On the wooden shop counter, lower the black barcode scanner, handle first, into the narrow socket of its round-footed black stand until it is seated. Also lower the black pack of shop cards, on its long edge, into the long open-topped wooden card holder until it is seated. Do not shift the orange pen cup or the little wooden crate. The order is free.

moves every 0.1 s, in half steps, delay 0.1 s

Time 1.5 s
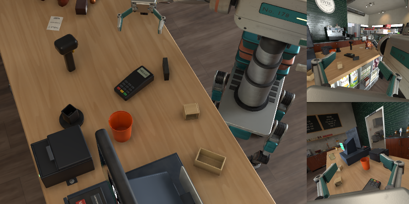C557 R491783517489507401401505512144e520840635 L637778488405507531531518593144e731852472

hold
R488504504504504498500
R472508511509510496500
R451516519516518493500
R430522525523524489500
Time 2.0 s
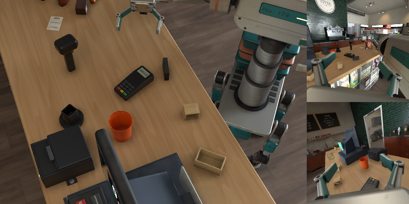C557 R488784518485511402401506516144e519838636 L637778488405507531531518593144e731852472

R416528530527530486500
R409528533530532486500
R407530537532534487500
R407530537533534485500
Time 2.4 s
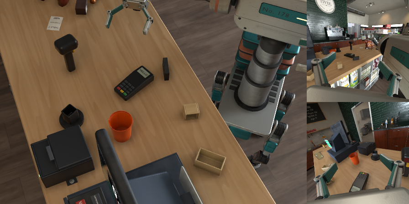C557 R474789523471527408406510533144e515829640 L637778488405507531531518593144e731852472

R407530537533536485500
R407530537533536485500
R407530537532536487500
R407530537532534487500
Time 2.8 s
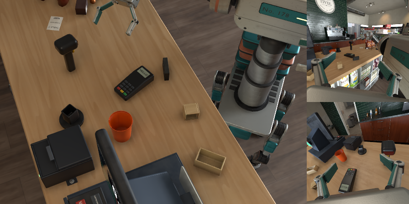C557 R457794530456548424416509554144e510819640 L637778488405507531531518593144e731852472

R407530537532534487500
R407530537533534485500
R412528535532534487500e458442465
R422524532529532487500e463448465
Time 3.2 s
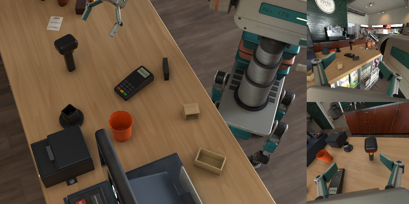C557 R444798535449561439426506567144e504808637 L637778488405507530531518593144e731852472

R435520526524526491500
R451516519519520493500
R468510513512512496500
hold
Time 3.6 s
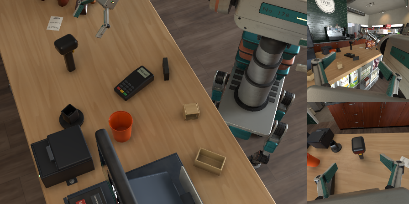C557 R435801539446570454435501576144e500802633 L637778488405507530531518593144e731852472

hold
hold
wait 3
R486510489500502500491
R471518475500502500475
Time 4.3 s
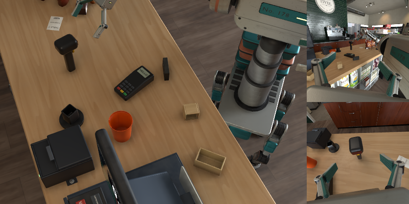C557 R434802539446571455436500577144e499802632 L637778488405507531531518593144e731852472

R451530458500504500500
R438536445500504500465
R434538443500504500500
R438536448499504502460
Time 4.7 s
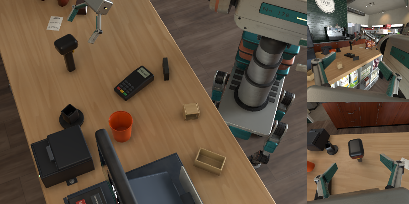C557 R426807531445571456438500578144e496798627 L637778488405507530531518593144e731852472

R444534454499504502460
R450532460499502502463
R459526468
R468518476
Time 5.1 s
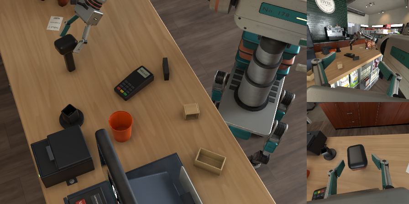C557 R418812525445571457439500579098e493794621 L637778488405507530531518593144e731852472

R481510486
hold
hold
hold
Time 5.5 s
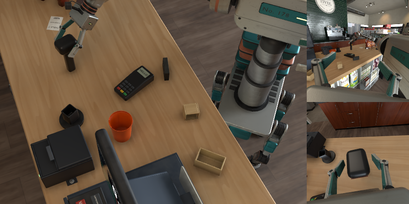C557 R415813522444571457439500579099e492793620 L637778488405507530531518593144e731852472

hold
R500500500500500500460
R500500500500500500460
R500500500500500500460
R500500500500500500460
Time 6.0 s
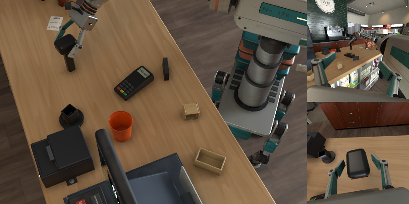C557 R415813522444571456439500579078e492793620 L637778488405507531531518593144e731852472

R500500500500500500460
R500500500500500500490
R500500500500500500490
R500500500500500500490
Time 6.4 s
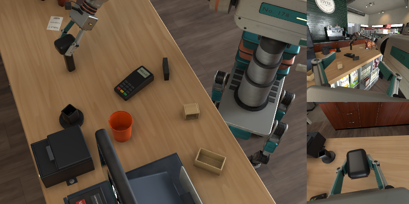C557 R415813522444571457439500579063e492793620 L637778488405507531531518593144e731852472

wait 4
R500474500
R499446497
R497406493
R497382489502498501500
R496382479502488501500
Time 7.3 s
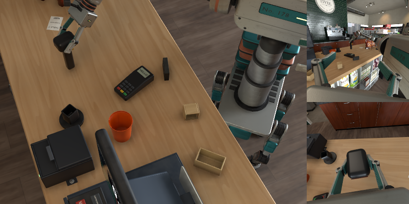C557 R414802522444571456438500579063e491789616 L637778488405507531531518593144e731852472

R494398468500476500500
R492432464500468500500
R490462466499466502500
R493482472499470502500
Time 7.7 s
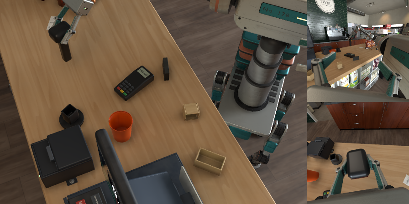C557 R413790517451571450429500571063e489782610 L637778488405507530531518593144e731852472

R495494481499478502500
R498496487499486502500
hold
hold
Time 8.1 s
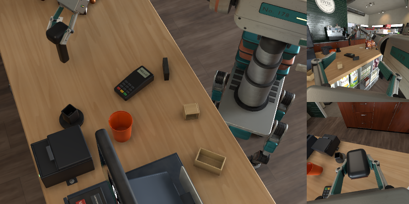C557 R413788514456571444421500562063e489780608 L637778488405507531531518593144e731852472

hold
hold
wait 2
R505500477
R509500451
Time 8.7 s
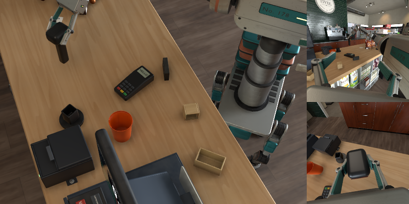C557 R413788513457571444421500561063e489780608 L637778488405507531531518593144e731852472

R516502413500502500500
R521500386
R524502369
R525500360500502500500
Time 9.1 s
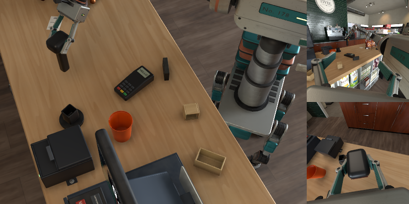C557 R416789495456571445421500562060e488773599 L637778488405507530531518593144e731852472

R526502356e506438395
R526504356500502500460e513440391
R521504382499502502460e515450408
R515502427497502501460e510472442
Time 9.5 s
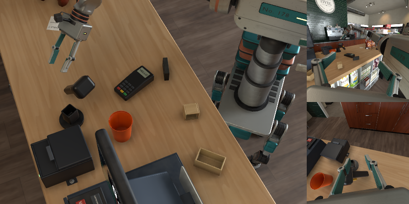C557 R420789474456571446422499563022e489764582 L637778487405507530531518593144e731852472

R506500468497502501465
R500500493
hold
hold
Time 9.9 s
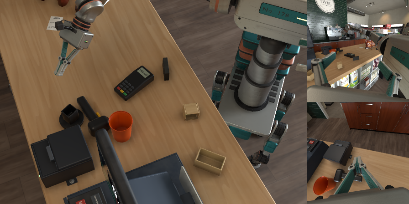C557 R420789471455571445422500563000e490762579 L637778488405507530531518593144e731852472

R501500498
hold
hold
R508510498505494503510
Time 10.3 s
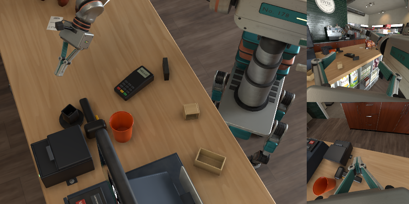C557 R420789471455571445422500563000e490762579 L637778488405507531531518593144e731852472

R519520495513486506509
R529532495521476508500
R537540493528470512505
R543546491531466514500
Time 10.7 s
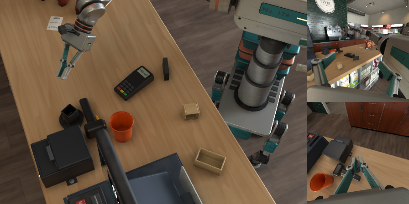C557 R424793470458574447417491554008e490762578 L637778488405507531531518593144e731852472

R546548491531464514511
R547548492532462513500
R546550493532462513505
R547550492532464513500
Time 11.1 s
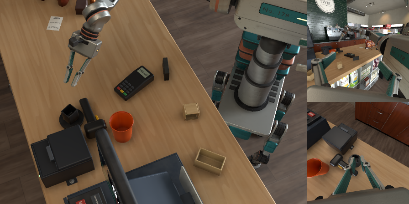C557 R432802469462580453408475531024e490761576 L637778488405507531531518593144e731852472

R546550491534464514505
R546548491534464514500
R545550492534464514506e504500474
R546550491532462513500e504500474
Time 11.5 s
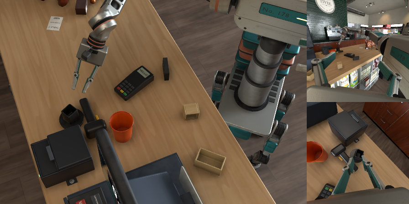C557 R438809468464584460407465510035e491760573 L637778488405507531531518593144e731852472

R545550492532462513505
R545548492531462514500
R547548492531464514504
R544546494529466513500
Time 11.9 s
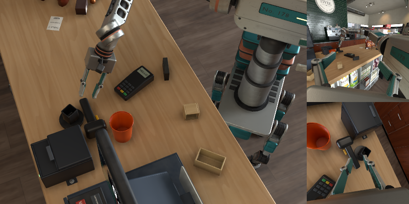C557 R447818466464588468412457481044e492759569 L637778488405507531531518593144e731852472

R539542494528470512500
R529532495523476509500
R521524496517482506500
R513514498
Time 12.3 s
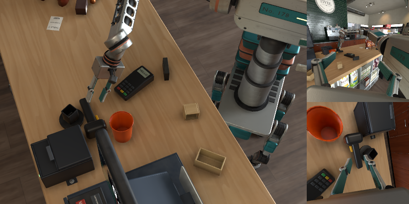C557 R451823465464590475418456464044e494758564 L637778488405507531531518593144e731852472

hold
R503502499
hold
hold
hold
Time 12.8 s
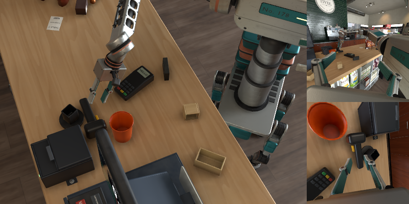C557 R452823465464590475418457463044e494758564 L637778488405507531531518593144e731852472

hold
R490516496501502494500
R479532492503504488500e507508466
R469552486505506480500
R464562482508508476500
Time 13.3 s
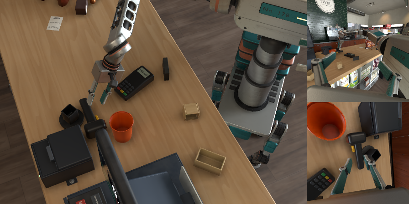C557 R449828464470593478414464464044e495759559 L637778488405507530531518593144e731852472

R466564483506506478500
R472562485504506482500
R477560488504502486500e519530439
R483558489504500490500e527510437
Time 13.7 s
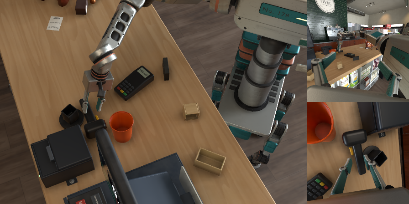C557 R444839462480596482410475465044e497766548 L637778488405507530531518593144e731852472

R486550489503500495500e533498438
R489542491502500497500e532496445
Re524500458
hold
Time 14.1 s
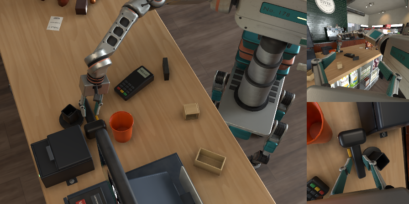C557 R442840460479596481410474465044e502763541 L638778488405507530531518593144e731852472

hold
R506538501
hold
hold
R505522503506500494506
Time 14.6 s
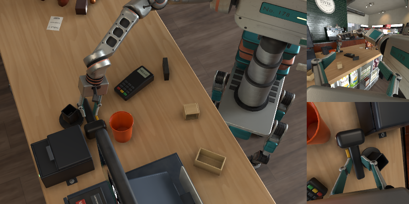C557 R442840460479596481410474466045e503762540 L638778488405507530531518593144e731852472

R506506506
R505498508
R503492507
R501492506
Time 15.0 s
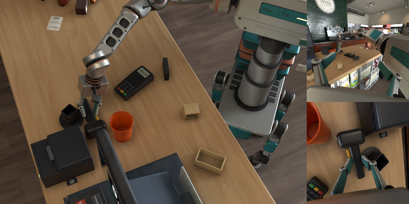C557 R442839461481597483409476465044e503762540 L637778488405507531531518593144e731852472

R500494504501500498500
hold
hold
hold
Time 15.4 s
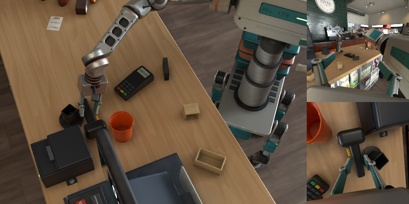C557 R442839461482597483409477465045e503762540 L637778488405507531531518593144e731852472

R500502500
R498504499
R497508498
R498512496
R499514497
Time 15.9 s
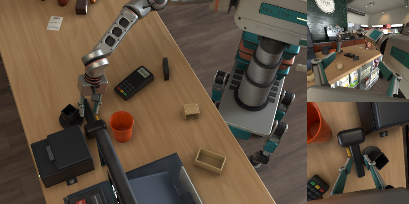C557 R442839461482597483409477465045e503763539 L637778488405507531531518593144e731852472

R499516497
R499514497
R499516497
R499516497
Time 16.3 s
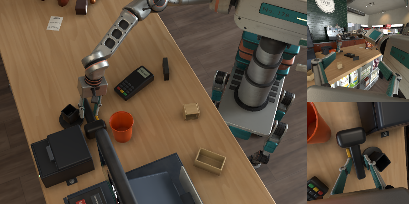C557 R442842460482597483409477465045e503764538 L637778488405507531531518593144e731852472

R499516497
R500514500e504500493
R500510500
R500506500
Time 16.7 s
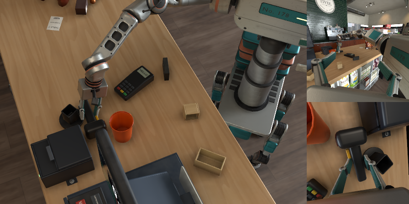C557 R442844460482597483409477465045e504765537 L637778488405507531531518593144e731852472

hold
hold
hold
R500500500500500500460
R500500500500500500460
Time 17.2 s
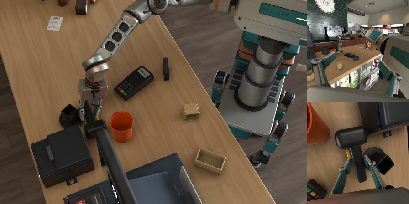C557 R442845460482597483409477465045e504765537 L637778488405507531531518593144e731852472

R500500500500500500460
R500500500500500500460
R500502500500500500490
R498504499500500500490
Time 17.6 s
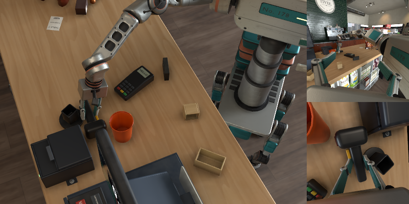C557 R442844460482597483409477465040e504765537 L637778488405507531531518593144e731852472

R498504499500500500490
hold
hold
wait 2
R501480510499500502500
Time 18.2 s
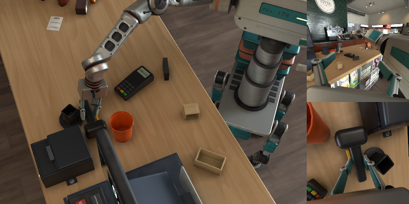C557 R442844460483597483409478465040e504765537 L637778488405507531531518593144e731852472

R501454522494502501500
R502422546488504500500
R503406568478506498490
R502406581466508493490
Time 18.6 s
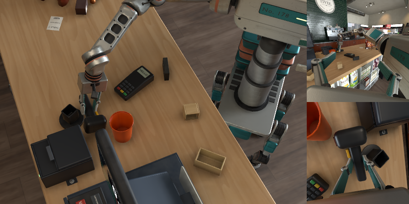C557 R442835466482596478409475467036e501755548 L637778487405507531531518593144e730852472

R499422586460510492490
R493446580456512492500
R488464573454512490500
R485480566454512490500
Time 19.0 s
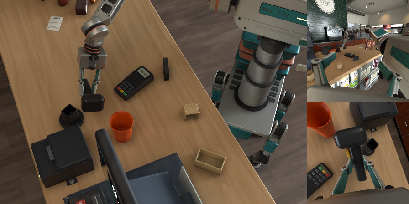C557 R440824479483589458406472479035e495749577 L637778488405507531531518593144e730852472

R484488561454512490500
R481496557454510490500e478594646
R482498552456510492500e481622637
R483498546462510493500e489622613
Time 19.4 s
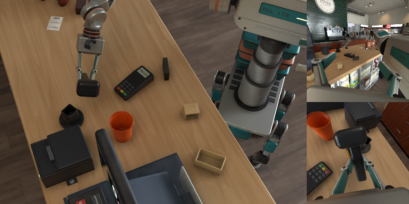C557 R437823489484577438404473492035e491762602 L637778488405507531531518593144e730852472

R486498534470508495500e496602582
R495500520476504497500e503566556
R498498515479502496500e506532539
R496498518479504496500e510510537
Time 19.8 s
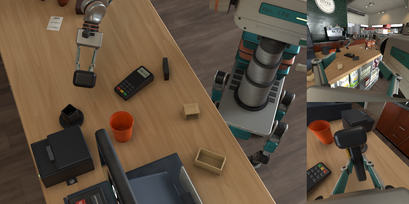C557 R435823494483566426403475500035e491775613 L637778487405507531531518593144e731852472

R490498531474506496500
R484498542466508493500
R479496553460512492500
R473496559456514492500
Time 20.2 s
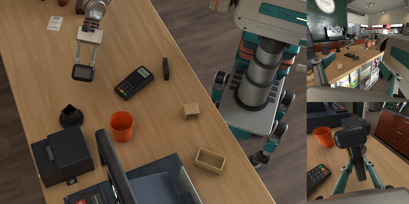C557 R433822500482552416402479508035e494774621 L637778488405507531531518593144e731852472

R470498564456514492500e524524560
R471500562456514492500e524538557
R473500563456514492500e523548554
R474500561455514493500e522554549
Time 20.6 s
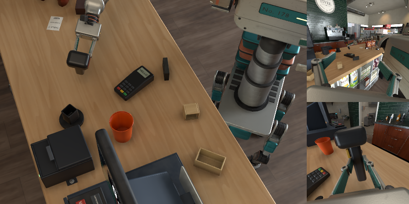C557 R429822509478534408403486518035e498778630 L637778488405507531531518593144e731852472

R475500560455514493500e520556543
R475500555455512493500
R479506546461510495500
R485520535472508497500
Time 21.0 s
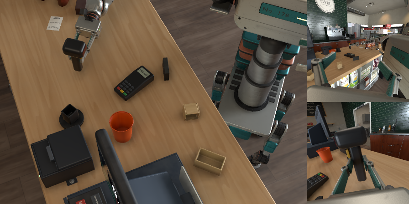C557 R425822519473510404404496527035e501787636 L637778488405507531531518593144e731852472

R490532524482506498500
R494538513
R497530505
R500520500
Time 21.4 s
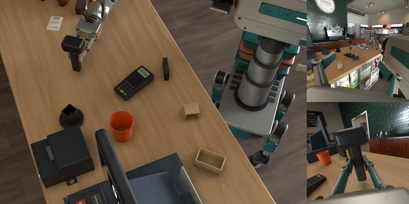C557 R424828521471505405404498529035e501792636 L637778488405507531531518593144e731852472

hold
hold
hold
hold
hold
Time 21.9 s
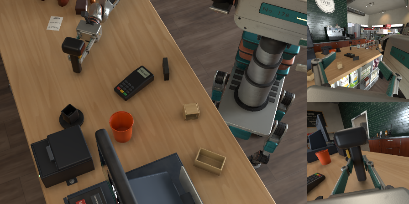C557 R424829521471505405404498529035e501792636 L637778488405507531531518593144e731852472

R500500500498500499500
R499502502
R499506502
R499510502
R500512500
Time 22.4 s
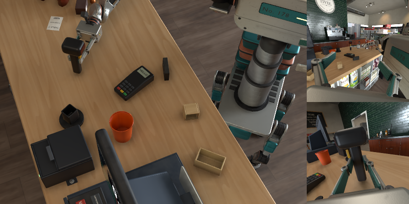C557 R424830521471505405404499529035e501793636 L637778488405507531531518593144e731852472

R500512500
R500512500
R500512500
R500500500
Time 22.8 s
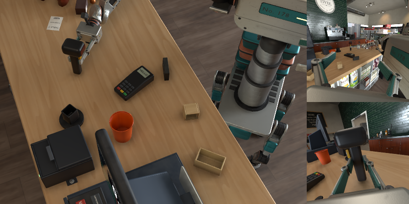C557 R424831521471504405404499529035e500793635 L637778488405507531531518593144e731852472

hold
hold
hold
hold
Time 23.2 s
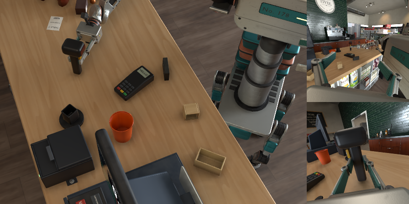C557 R424831521471504405404499529035e500793635 L637778488405507531531518593144e731852472

hold
R500500500500500500527
hold
hold
hold
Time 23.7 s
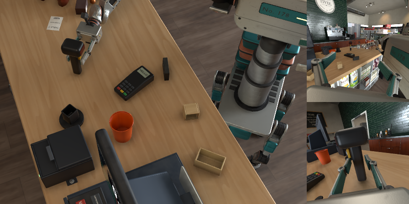C557 R424831521471504405404499529063e500793635 L637778488405507531531518593144e731852472

hold
hold
hold
hold
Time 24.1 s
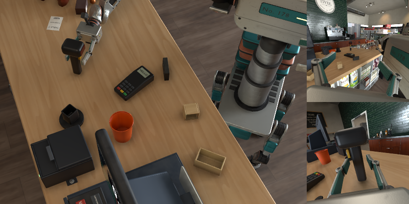C557 R424831521471504405404499529063e500793635 L637778488405507531531518593144e731852472

hold
hold
hold
hold
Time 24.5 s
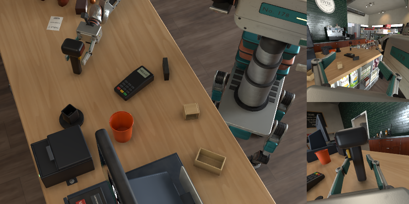C557 R424831521471504405404499529063e500793635 L637778488405507531531518593144e731852472

hold
hold
R509494524500500500506
R519488554500500500519
R531478587501504498500
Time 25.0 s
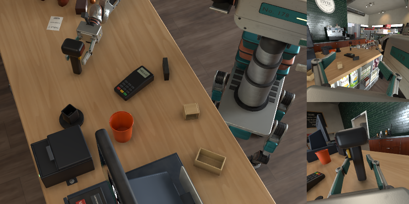C557 R425830526470505405405499530081e502793638 L637778487405507531531518593144e731852472

R540472602502508497516
R545466579509520494500
R545462542512530488506
R545460507516538486500
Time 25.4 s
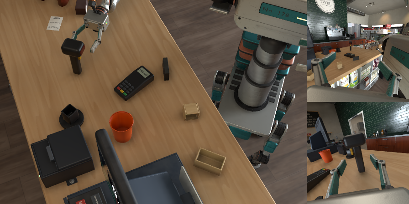C557 R431825537462509408408501538094e513790652 L637778488405507531531518593144e731852472

R543464491517542484507
R544466485519542484500
R544468485519542484506
R544468485519544484500
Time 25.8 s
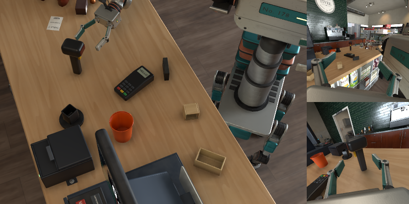C557 R438819535443521420419504559107e521799658 L637778488405507531531518593144e731852472

R542466486519544484506
R537464485519546484500
R533464485517546484507e434490443
R530468481515546483500e420476427
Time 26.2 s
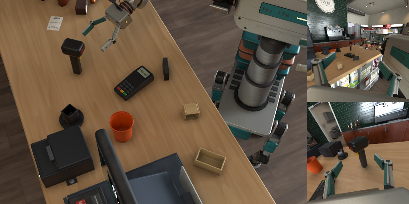C557 R445814532429534439436504577120e516803652 L637778488405507531531518593144e731852472

R524470480513546482504
R519472477513548482500
R514472473513548482504
R510476469512548481500
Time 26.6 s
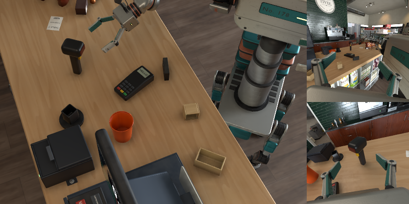C557 R448809529420545460458504590128e502797638 L637778488405507530531518593144e731852472

R505478465510548480504
R502478463507548481500
R498480461505548480503
R496482457505548480500
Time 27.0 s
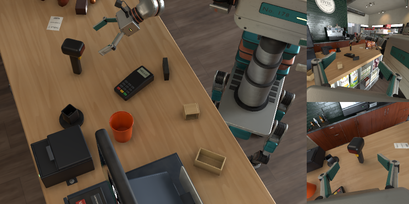C557 R449806523418556486486504599136e491788616 L637778488405507530531518593144e731852472

R494484456504546479504
R494484456504546479500
R495482459503546480503
R495482462502544482500
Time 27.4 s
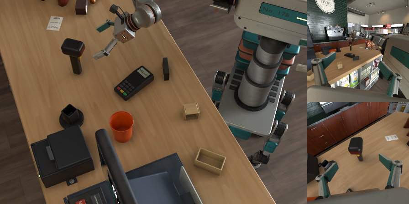C557 R448803517424565505508503600143e487780595 L637778488405507530531518593144e731852472

R496484465502540485500e504440406
R496486472503530488500e508444430
R497488482501522491500e509452451
hold
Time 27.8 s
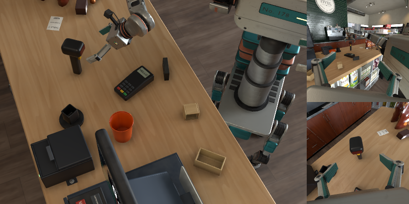C557 R447801512431570519527500596143e487772582 L637778487405507530531518593144e731852472

R499496497499506497500
hold
hold
hold
hold
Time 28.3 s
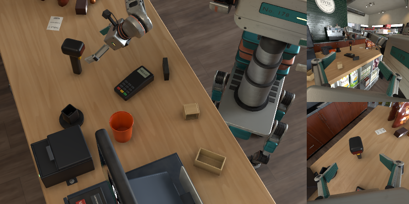C557 R447801512433571521530500595143e488770581 L637778488405507531531518593144e731852472

hold
R482510506500500500492
R462520512500500500477
R435532521500498500500
R419540525500498500468
R415542527
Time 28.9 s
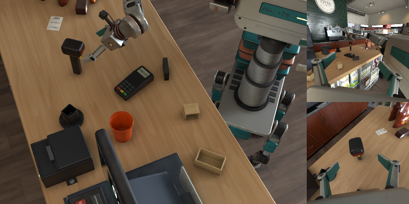C557 R441804513433571521530500596112e487774583 L637778488405507531531518593144e731852472

R419538525499498502492
R427534523
R435530521499498502497
R447526517
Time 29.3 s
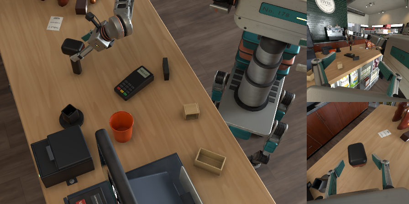C557 R427811518433571521529500596098e486779586 L637778488405507530531518593144e731852472

R460520511
R477512507
hold
hold
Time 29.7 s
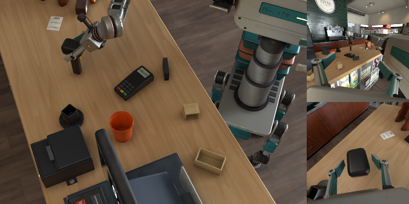C557 R422813519433571520529500596098e486780587 L637778488405507531531518593144e731852472

hold
hold
R500500500500500500460
R500500500500500500460
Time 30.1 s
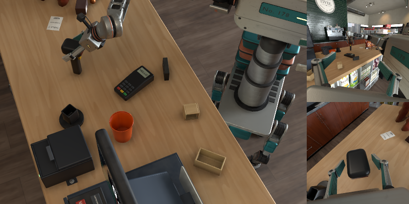C557 R422813519432571520529500596096e486780587 L637778488405507531531518593144e731852472

R500500500500500500460
R500500500500500500460
R500500500500500500490
R500500500500500500490
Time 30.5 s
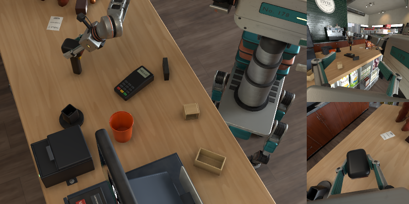C557 R422813519432571520529500596063e486780587 L637778488405507531531518593144e731852472

R500500500500500500490
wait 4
R499474497
R500446496
R503410495500498500500
R508386495502496501500
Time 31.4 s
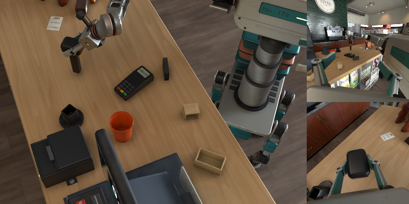C557 R422807519432571520528500596063e486778586 L637778488405507531531518593144e731852472

R509384496502488501500
R510396495502476501500
R509426494500464500500
R509456494500458500500
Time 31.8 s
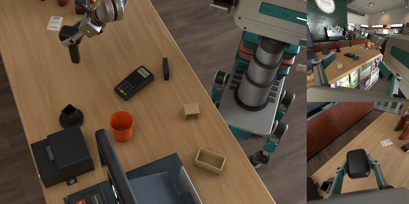C557 R424790518431571513518500598063e487775586 L637778488405507531531518593144e731852472

R508480495500454500500
R506492494500454500500
R506496494499452502500
R507498493499452502500
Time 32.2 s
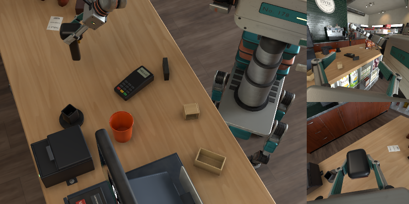C557 R425788517430571493489500599063e487778595 L637778488405507531531518593144e731852472

R509498494499452502500
R509498494500452500500
R509498494500452500500
R509498494500452500500
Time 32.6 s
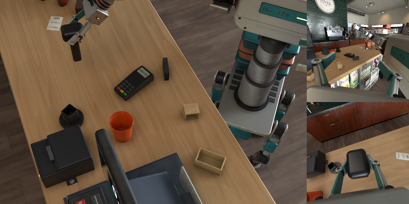C557 R426788516434571475464499593063e488781603 L637778488405507531531518593144e731852472

R510498495500452500500
R510498495498452499500
R510498495498452499500
R508498495498452499500
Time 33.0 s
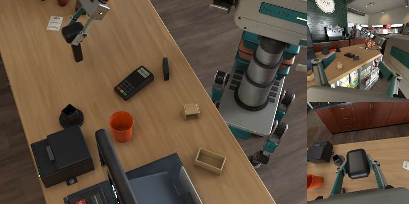C557 R427788515442571460443500582063e489783610 L637778488405507531531518593144e731852472

R508498495500456500500
R507498497500462500500
R507498497499470502500
R507498497499478502500
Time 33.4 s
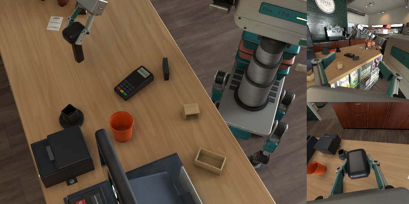C557 R428788514452571448426500568063e490784614 L637778488405507531531518593144e731852472

hold
hold
hold
R500500500500498500500
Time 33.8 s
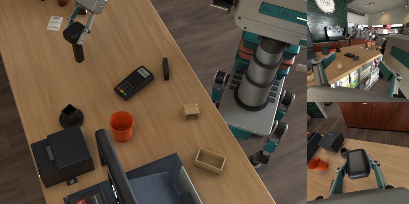C557 R429788514455570445423500563063e490785615 L637778488405507531531518593144e731852472

hold
hold
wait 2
R499500476
R496500450
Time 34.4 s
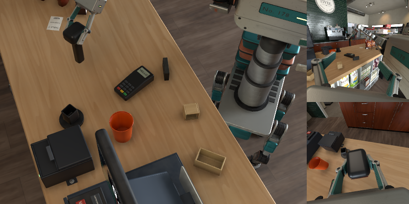C557 R429788514455570445422500563063e490785615 L637778488405507531531518593144e731852472

R493502413
R488502387e481468409
R487502369500502500500e482460392
R486500360
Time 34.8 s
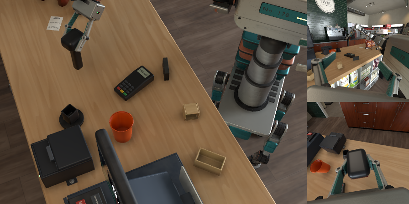C557 R427789500456571445422500563063e487780602 L637778488405507530531518593144e731852472

R487500358
R488502356
R486502360
R486504367
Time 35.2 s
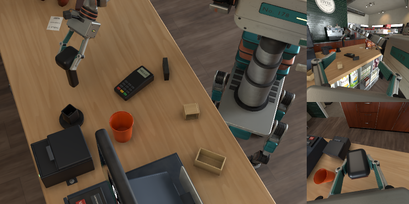C557 R425789475456571446423500563063e487775581 L637778488405507530531518593144e731852472

R489508385
R492514406e519484408
R495522440
R497526467
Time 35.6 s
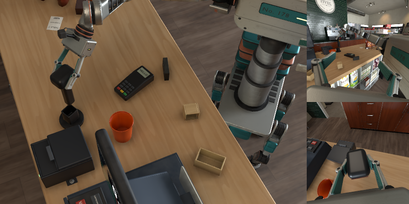C557 R423791460456571446423500563063e490772565 L637778487405507530531518593144e731852472

hold
R499512497
hold
hold
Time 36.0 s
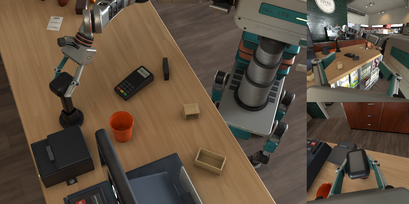C557 R423794457455571445423500564063e490773564 L637778488405507530531518593144e731852472

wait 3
R499500502
R499504502
R499510502
R499512502
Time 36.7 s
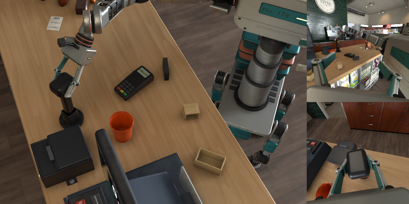C557 R423794457455571445423500564063e490773564 L637778488405507531531518593144e731852472

R500514500
R500514500
R500514500
R500512500
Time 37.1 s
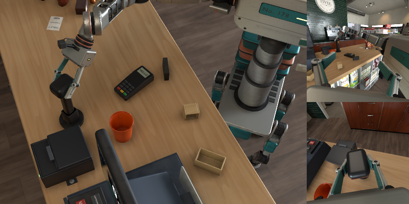C557 R423797457455571445423500564063e489774565 L637778488405507531531518593144e731852472

R500512500
R500514500
R502514501
R502514501
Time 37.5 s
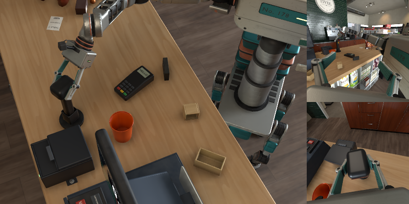C557 R423799457455571445423500564063e489775565 L637778488405507531531518593144e731852472

R502514501
R500514500
R500514500
R500514500
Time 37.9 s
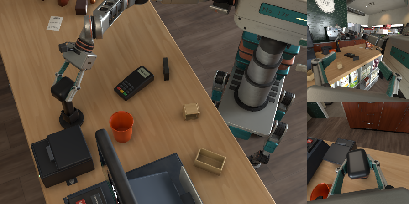C557 R423801457455571445423500564063e489776566 L637778488405507531531518593144e731852472

R499514502
R499514502
R500514500
R500514500
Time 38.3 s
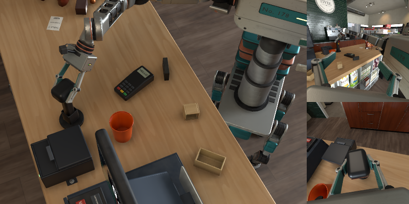C557 R423804457455571445423500564063e489777567 L637778488405507531531518593144e731852472

R502512501
R502512501
R502512501
R501514498
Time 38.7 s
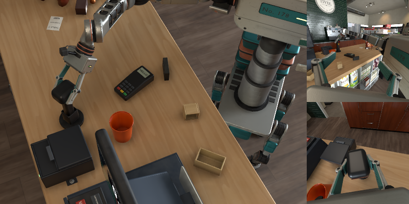C557 R423806457455571445423500564063e488778567 L637778488405507531531518593144e731852472

R501514498
R500514500
R502514501
R501514503
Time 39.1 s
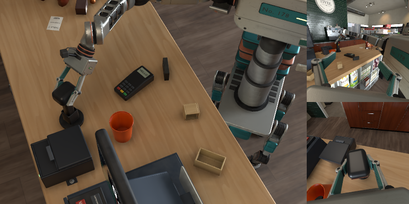C557 R423809457455571445423500564063e488779567 L637778488405507531531518593144e731852472

R500512500
hold
R500500500
hold
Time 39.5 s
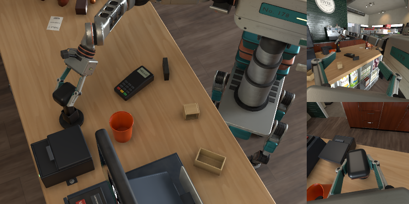C557 R423809457455570445423500564063e488779568 L637778488405507531531518593144e731852472

hold
hold
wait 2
R500500500500500500535
hold
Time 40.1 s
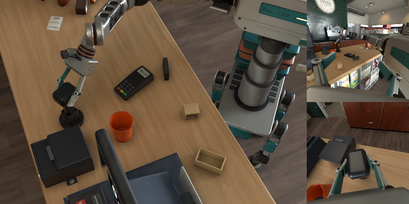C557 R423809457455571445423500564063e488779568 L637778488405507531531518593144e731852472

hold
hold
hold
hold
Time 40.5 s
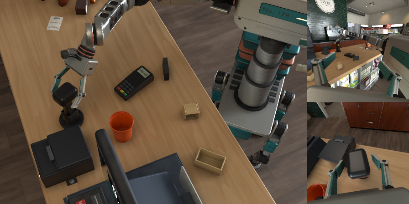C557 R423809457455571445423500564099e488779568 L637778488405507531531518593144e731852472

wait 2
R513484517500500500503
R531466538500502500509
R554446561501502498500
R575440577501504498504
R592452583503510495500
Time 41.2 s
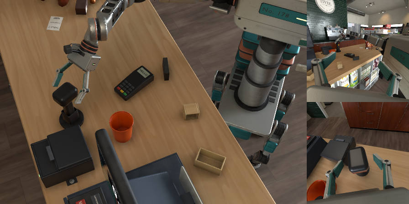C557 R428804463454570446423500564111e487778577 L637778488405507531531518593144e731852472

R607472585505516491504
R618494580506522490500
R624510577507528488504
R627522572508530486500
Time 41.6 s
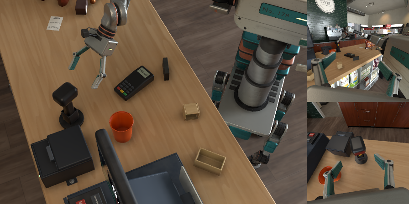C557 R445799476452573451429502571119e486779589 L637778488405507531531518593144e731852472

R628526570509532485504
R628528570509532485500e502486515
R630530571509532485504
R630528571509532485500
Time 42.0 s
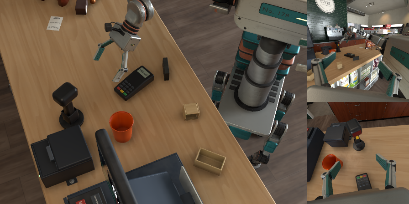C557 R465803488450578462443504582127e487778593 L637778488405507531531518593144e731852472

R630530571509532485504
R628530570509532485500
R628530570511532486504
R630528571511532486500
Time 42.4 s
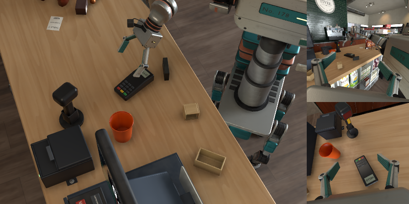C557 R486808499451583473458505591135e487775592 L637778488405507531531518593144e731852472

R630528571510532487504
R630528571508532486500
R630528571509532485503
R622526568509530485500
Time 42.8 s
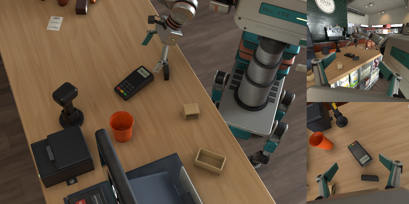C557 R506812510453587484474504596143e488767587 L637778488405507531531518593144e731852472

R611524564510528487500
R589518550509522489500
R564514537507516493500
R538508521504510493500
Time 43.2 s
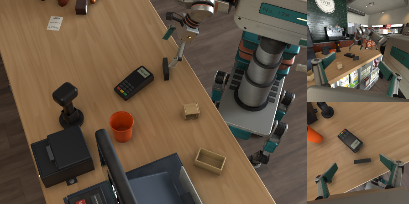C557 R524816520457590494489501599143e491759581 L637778488405507531531518593144e731852472

R519504512
hold
hold
hold
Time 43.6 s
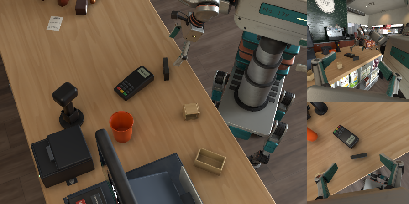C557 R527816521458591496491500600143e491758580 L637778488405507531531518593144e731852472

hold
hold
R491514492500500500492
R483528485500502500479
R474548484
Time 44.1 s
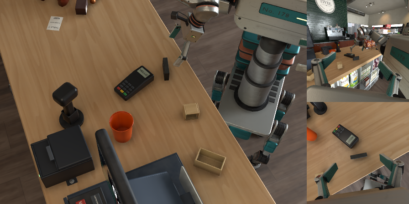C557 R526818520458591496491500600128e491759580 L637778488405507531531518593144e731852472

R471560489500502500489
R475566499
R481568505500500500496
R488564509
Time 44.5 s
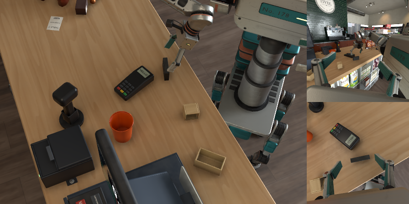C557 R521829519458591497492499600113e489766580 L637778488405507530531518593144e731852472

R490558508
R495548509
R497536505
hold
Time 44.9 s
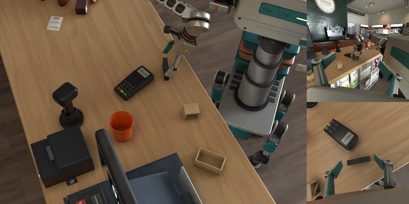C557 R520837521458591497492499600113e487771581 L637778488405507531531518593144e731852472

R501510503
hold
hold
R500500500
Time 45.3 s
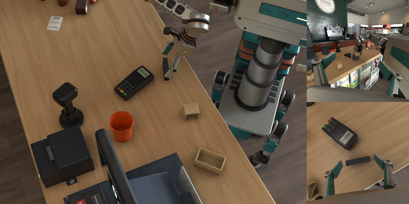C557 R520837521458591497492500600113e487772582 L637778488405507531531518593144e731852472

hold
R500500500500500500460
R500500500500500500460
R500500500500500500460
R500500500500500500460
R500500500500500500460
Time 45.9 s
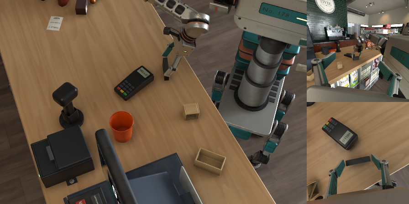C557 R520837521458591497492500600087e487772582 L637778488405507531531518593144e731852472

R500500500500500500490
R500500500500500500490
R500500500500500500490
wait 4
R500474496
R503446488500498500500
R511414471
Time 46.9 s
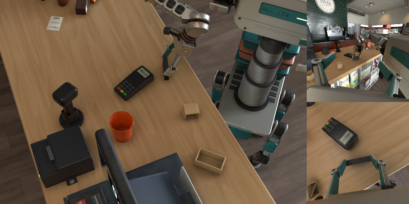C557 R520834520458591497492500600087e488771582 L637778488405507531531518593144e731852472

R519400453499494502500
R532410426499484502500
R540432400502472501500
R548460381502462501500
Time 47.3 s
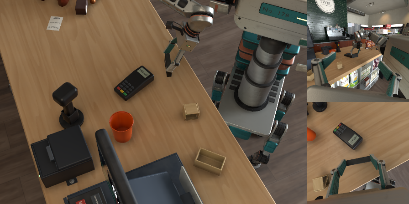C557 R524821512458591494487500599087e491761573 L637778488405507530531518593144e731852472

R549478371500456500500
R551492367498452499500
R553498366497450498500
R553500366497450498500
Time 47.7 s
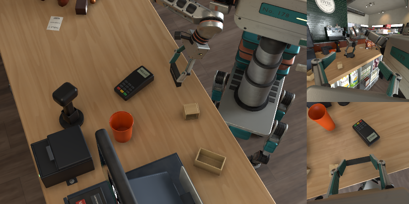C557 R532817490461591485461498592087e496760556 L637778488405507530531518593144e731852472

R553502366496450500500
R553502366496450500500
R553502366497448501500
R553502366498448499500
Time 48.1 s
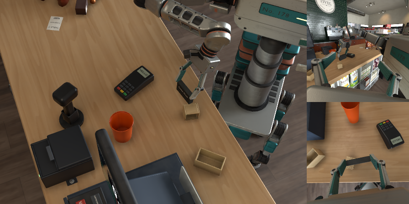C557 R541817468467591475438499578087e501766541 L637778488405507530531518593144e731852472

R553502366498448499500
R553502366497450498500
R551502367496450500500
R548502377496454500500
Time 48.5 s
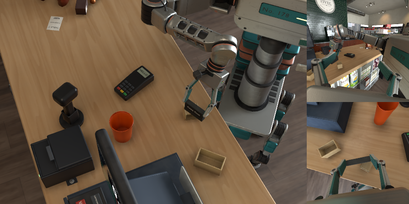C557 R550817447476591467419499558087e508775528 L637778488405507530531518593144e731852472

R542502390496458500500
R533500412496468500500
R523500436497476501500
R511500462
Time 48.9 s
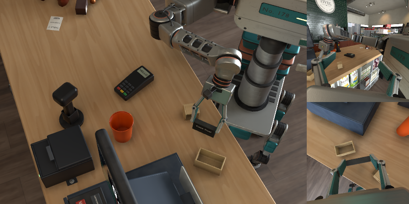C557 R555817433482591463409500542087e516780519 L637778488405507530531518593144e731852472

hold
hold
hold
hold
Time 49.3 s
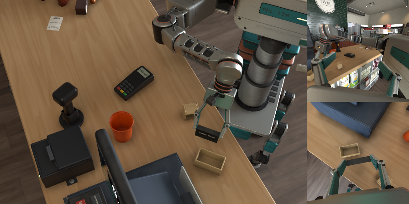C557 R556817430484591461408500538087e517781518 L637778488405507530531518593144e731852472

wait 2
R504502479
R508504456
R515506430
R519508413
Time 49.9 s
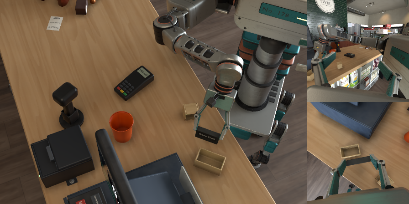C557 R557818424484591462408500539087e521782515 L637778488405507530531518593144e731852472

R518514414
R515520427
R509526451
R504528474
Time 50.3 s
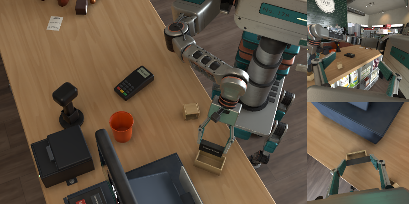C557 R560820413484591463408500539087e531784508 L637778488405507530531518593144e731852472

R502522489
hold
hold
hold
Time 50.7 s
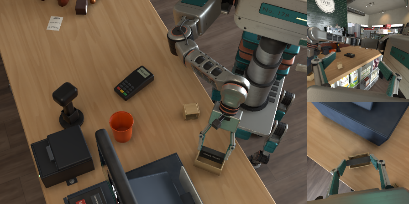C557 R560823411484591461408500538087e531785507 L637778488405507530531518593144e731852472

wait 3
R500502500
R499506502
R501512503
R501514503
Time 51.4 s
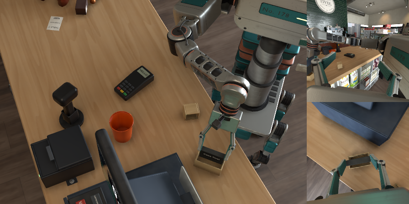C557 R560824411484591461408500539087e531786507 L637778488405507531531518593144e731852472

R502516501
R500514500
R500514500
R500514500
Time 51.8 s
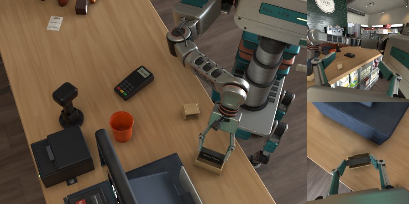C557 R560826411484591461408500539087e531787507 L637778488405507531531518593144e731852472

R500516500498498499500
R500516500
R500516500
R500516500500500500500
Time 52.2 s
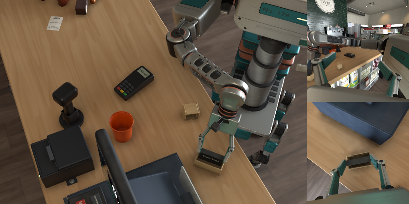C557 R560829411484591461407500538087e530789508 L637778488405507531531518593144e731852472

R500516500
R500514500
R500514500
R500514500
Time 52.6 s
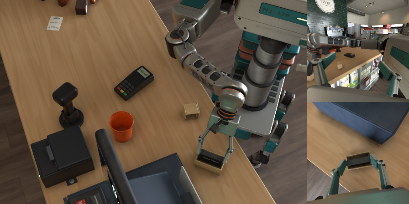C557 R560832411484591461407500538087e530791508 L637778488405507531531518593144e731852472

R500516500
R500516500
R500516500
R500516500
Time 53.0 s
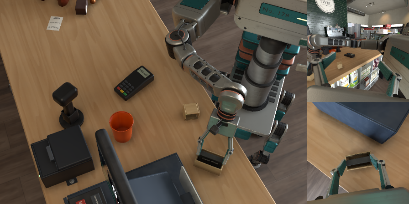C557 R560834411484591461407500538087e530792508 L637778488405507531531518593144e731852472

R500516500
R500514500
R500500500
hold
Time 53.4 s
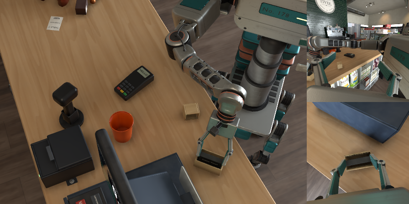C557 R560835411484590461407500538087e530793508 L637778488405507531531518593144e731852472

hold
hold
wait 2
R500500500500500500525
hold
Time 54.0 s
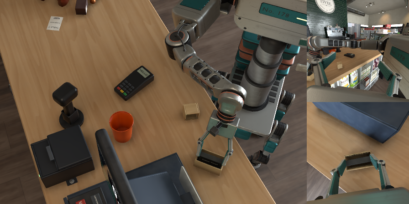C557 R560835411484591461407500538087e530793508 L637778488405507531531518593144e731852472

hold
hold
R500500500500500500503
R503486507
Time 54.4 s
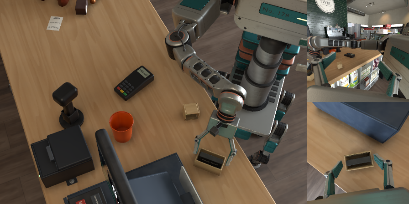C557 R560835411484591461407500538115e530793508 L637778488405507531531518593144e731852472

R505466515500500500506
R512438526
R516416538500500500491
R521406550
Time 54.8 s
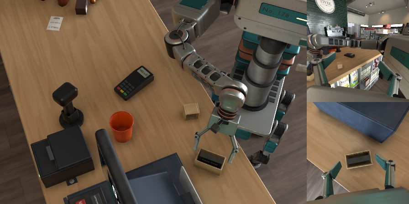C557 R562828414484590461407500538121e528788509 L637778488405507531531518593144e731852472

R526404561500500500482
R526412565
R527426563502500501497
R521444553
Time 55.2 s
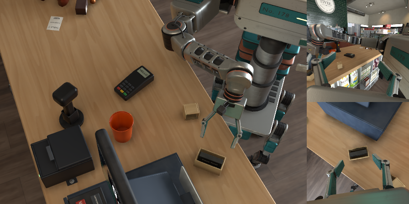C557 R566813424484590460407500538100e525779512 L637778488405507531531518593144e731852472

R517460541
R510476525
hold
R501496506
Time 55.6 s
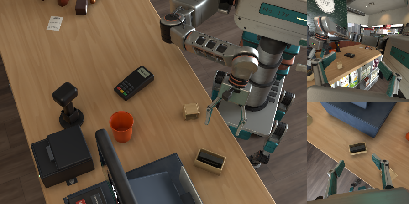C557 R568808429484590460407500538100e523774514 L637778488405507531531518593144e731852472

hold
hold
hold
hold
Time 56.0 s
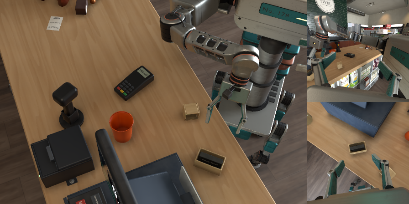C557 R568808429484591461407500538100e523774514 L637778488405507531531518593144e731852472

hold
hold
hold
hold
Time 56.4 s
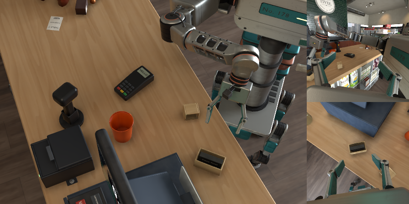C557 R568808429484591461407500538100e523774514 L637778488405507531531518593144e731852472

hold
hold
hold
hold
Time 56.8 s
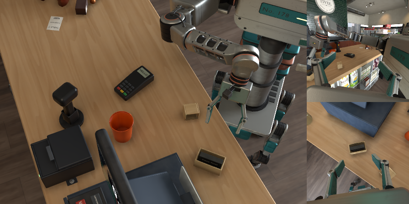C557 R568808429484591461407500538100e523774514 L637778488405507531531518593144e731852472

done
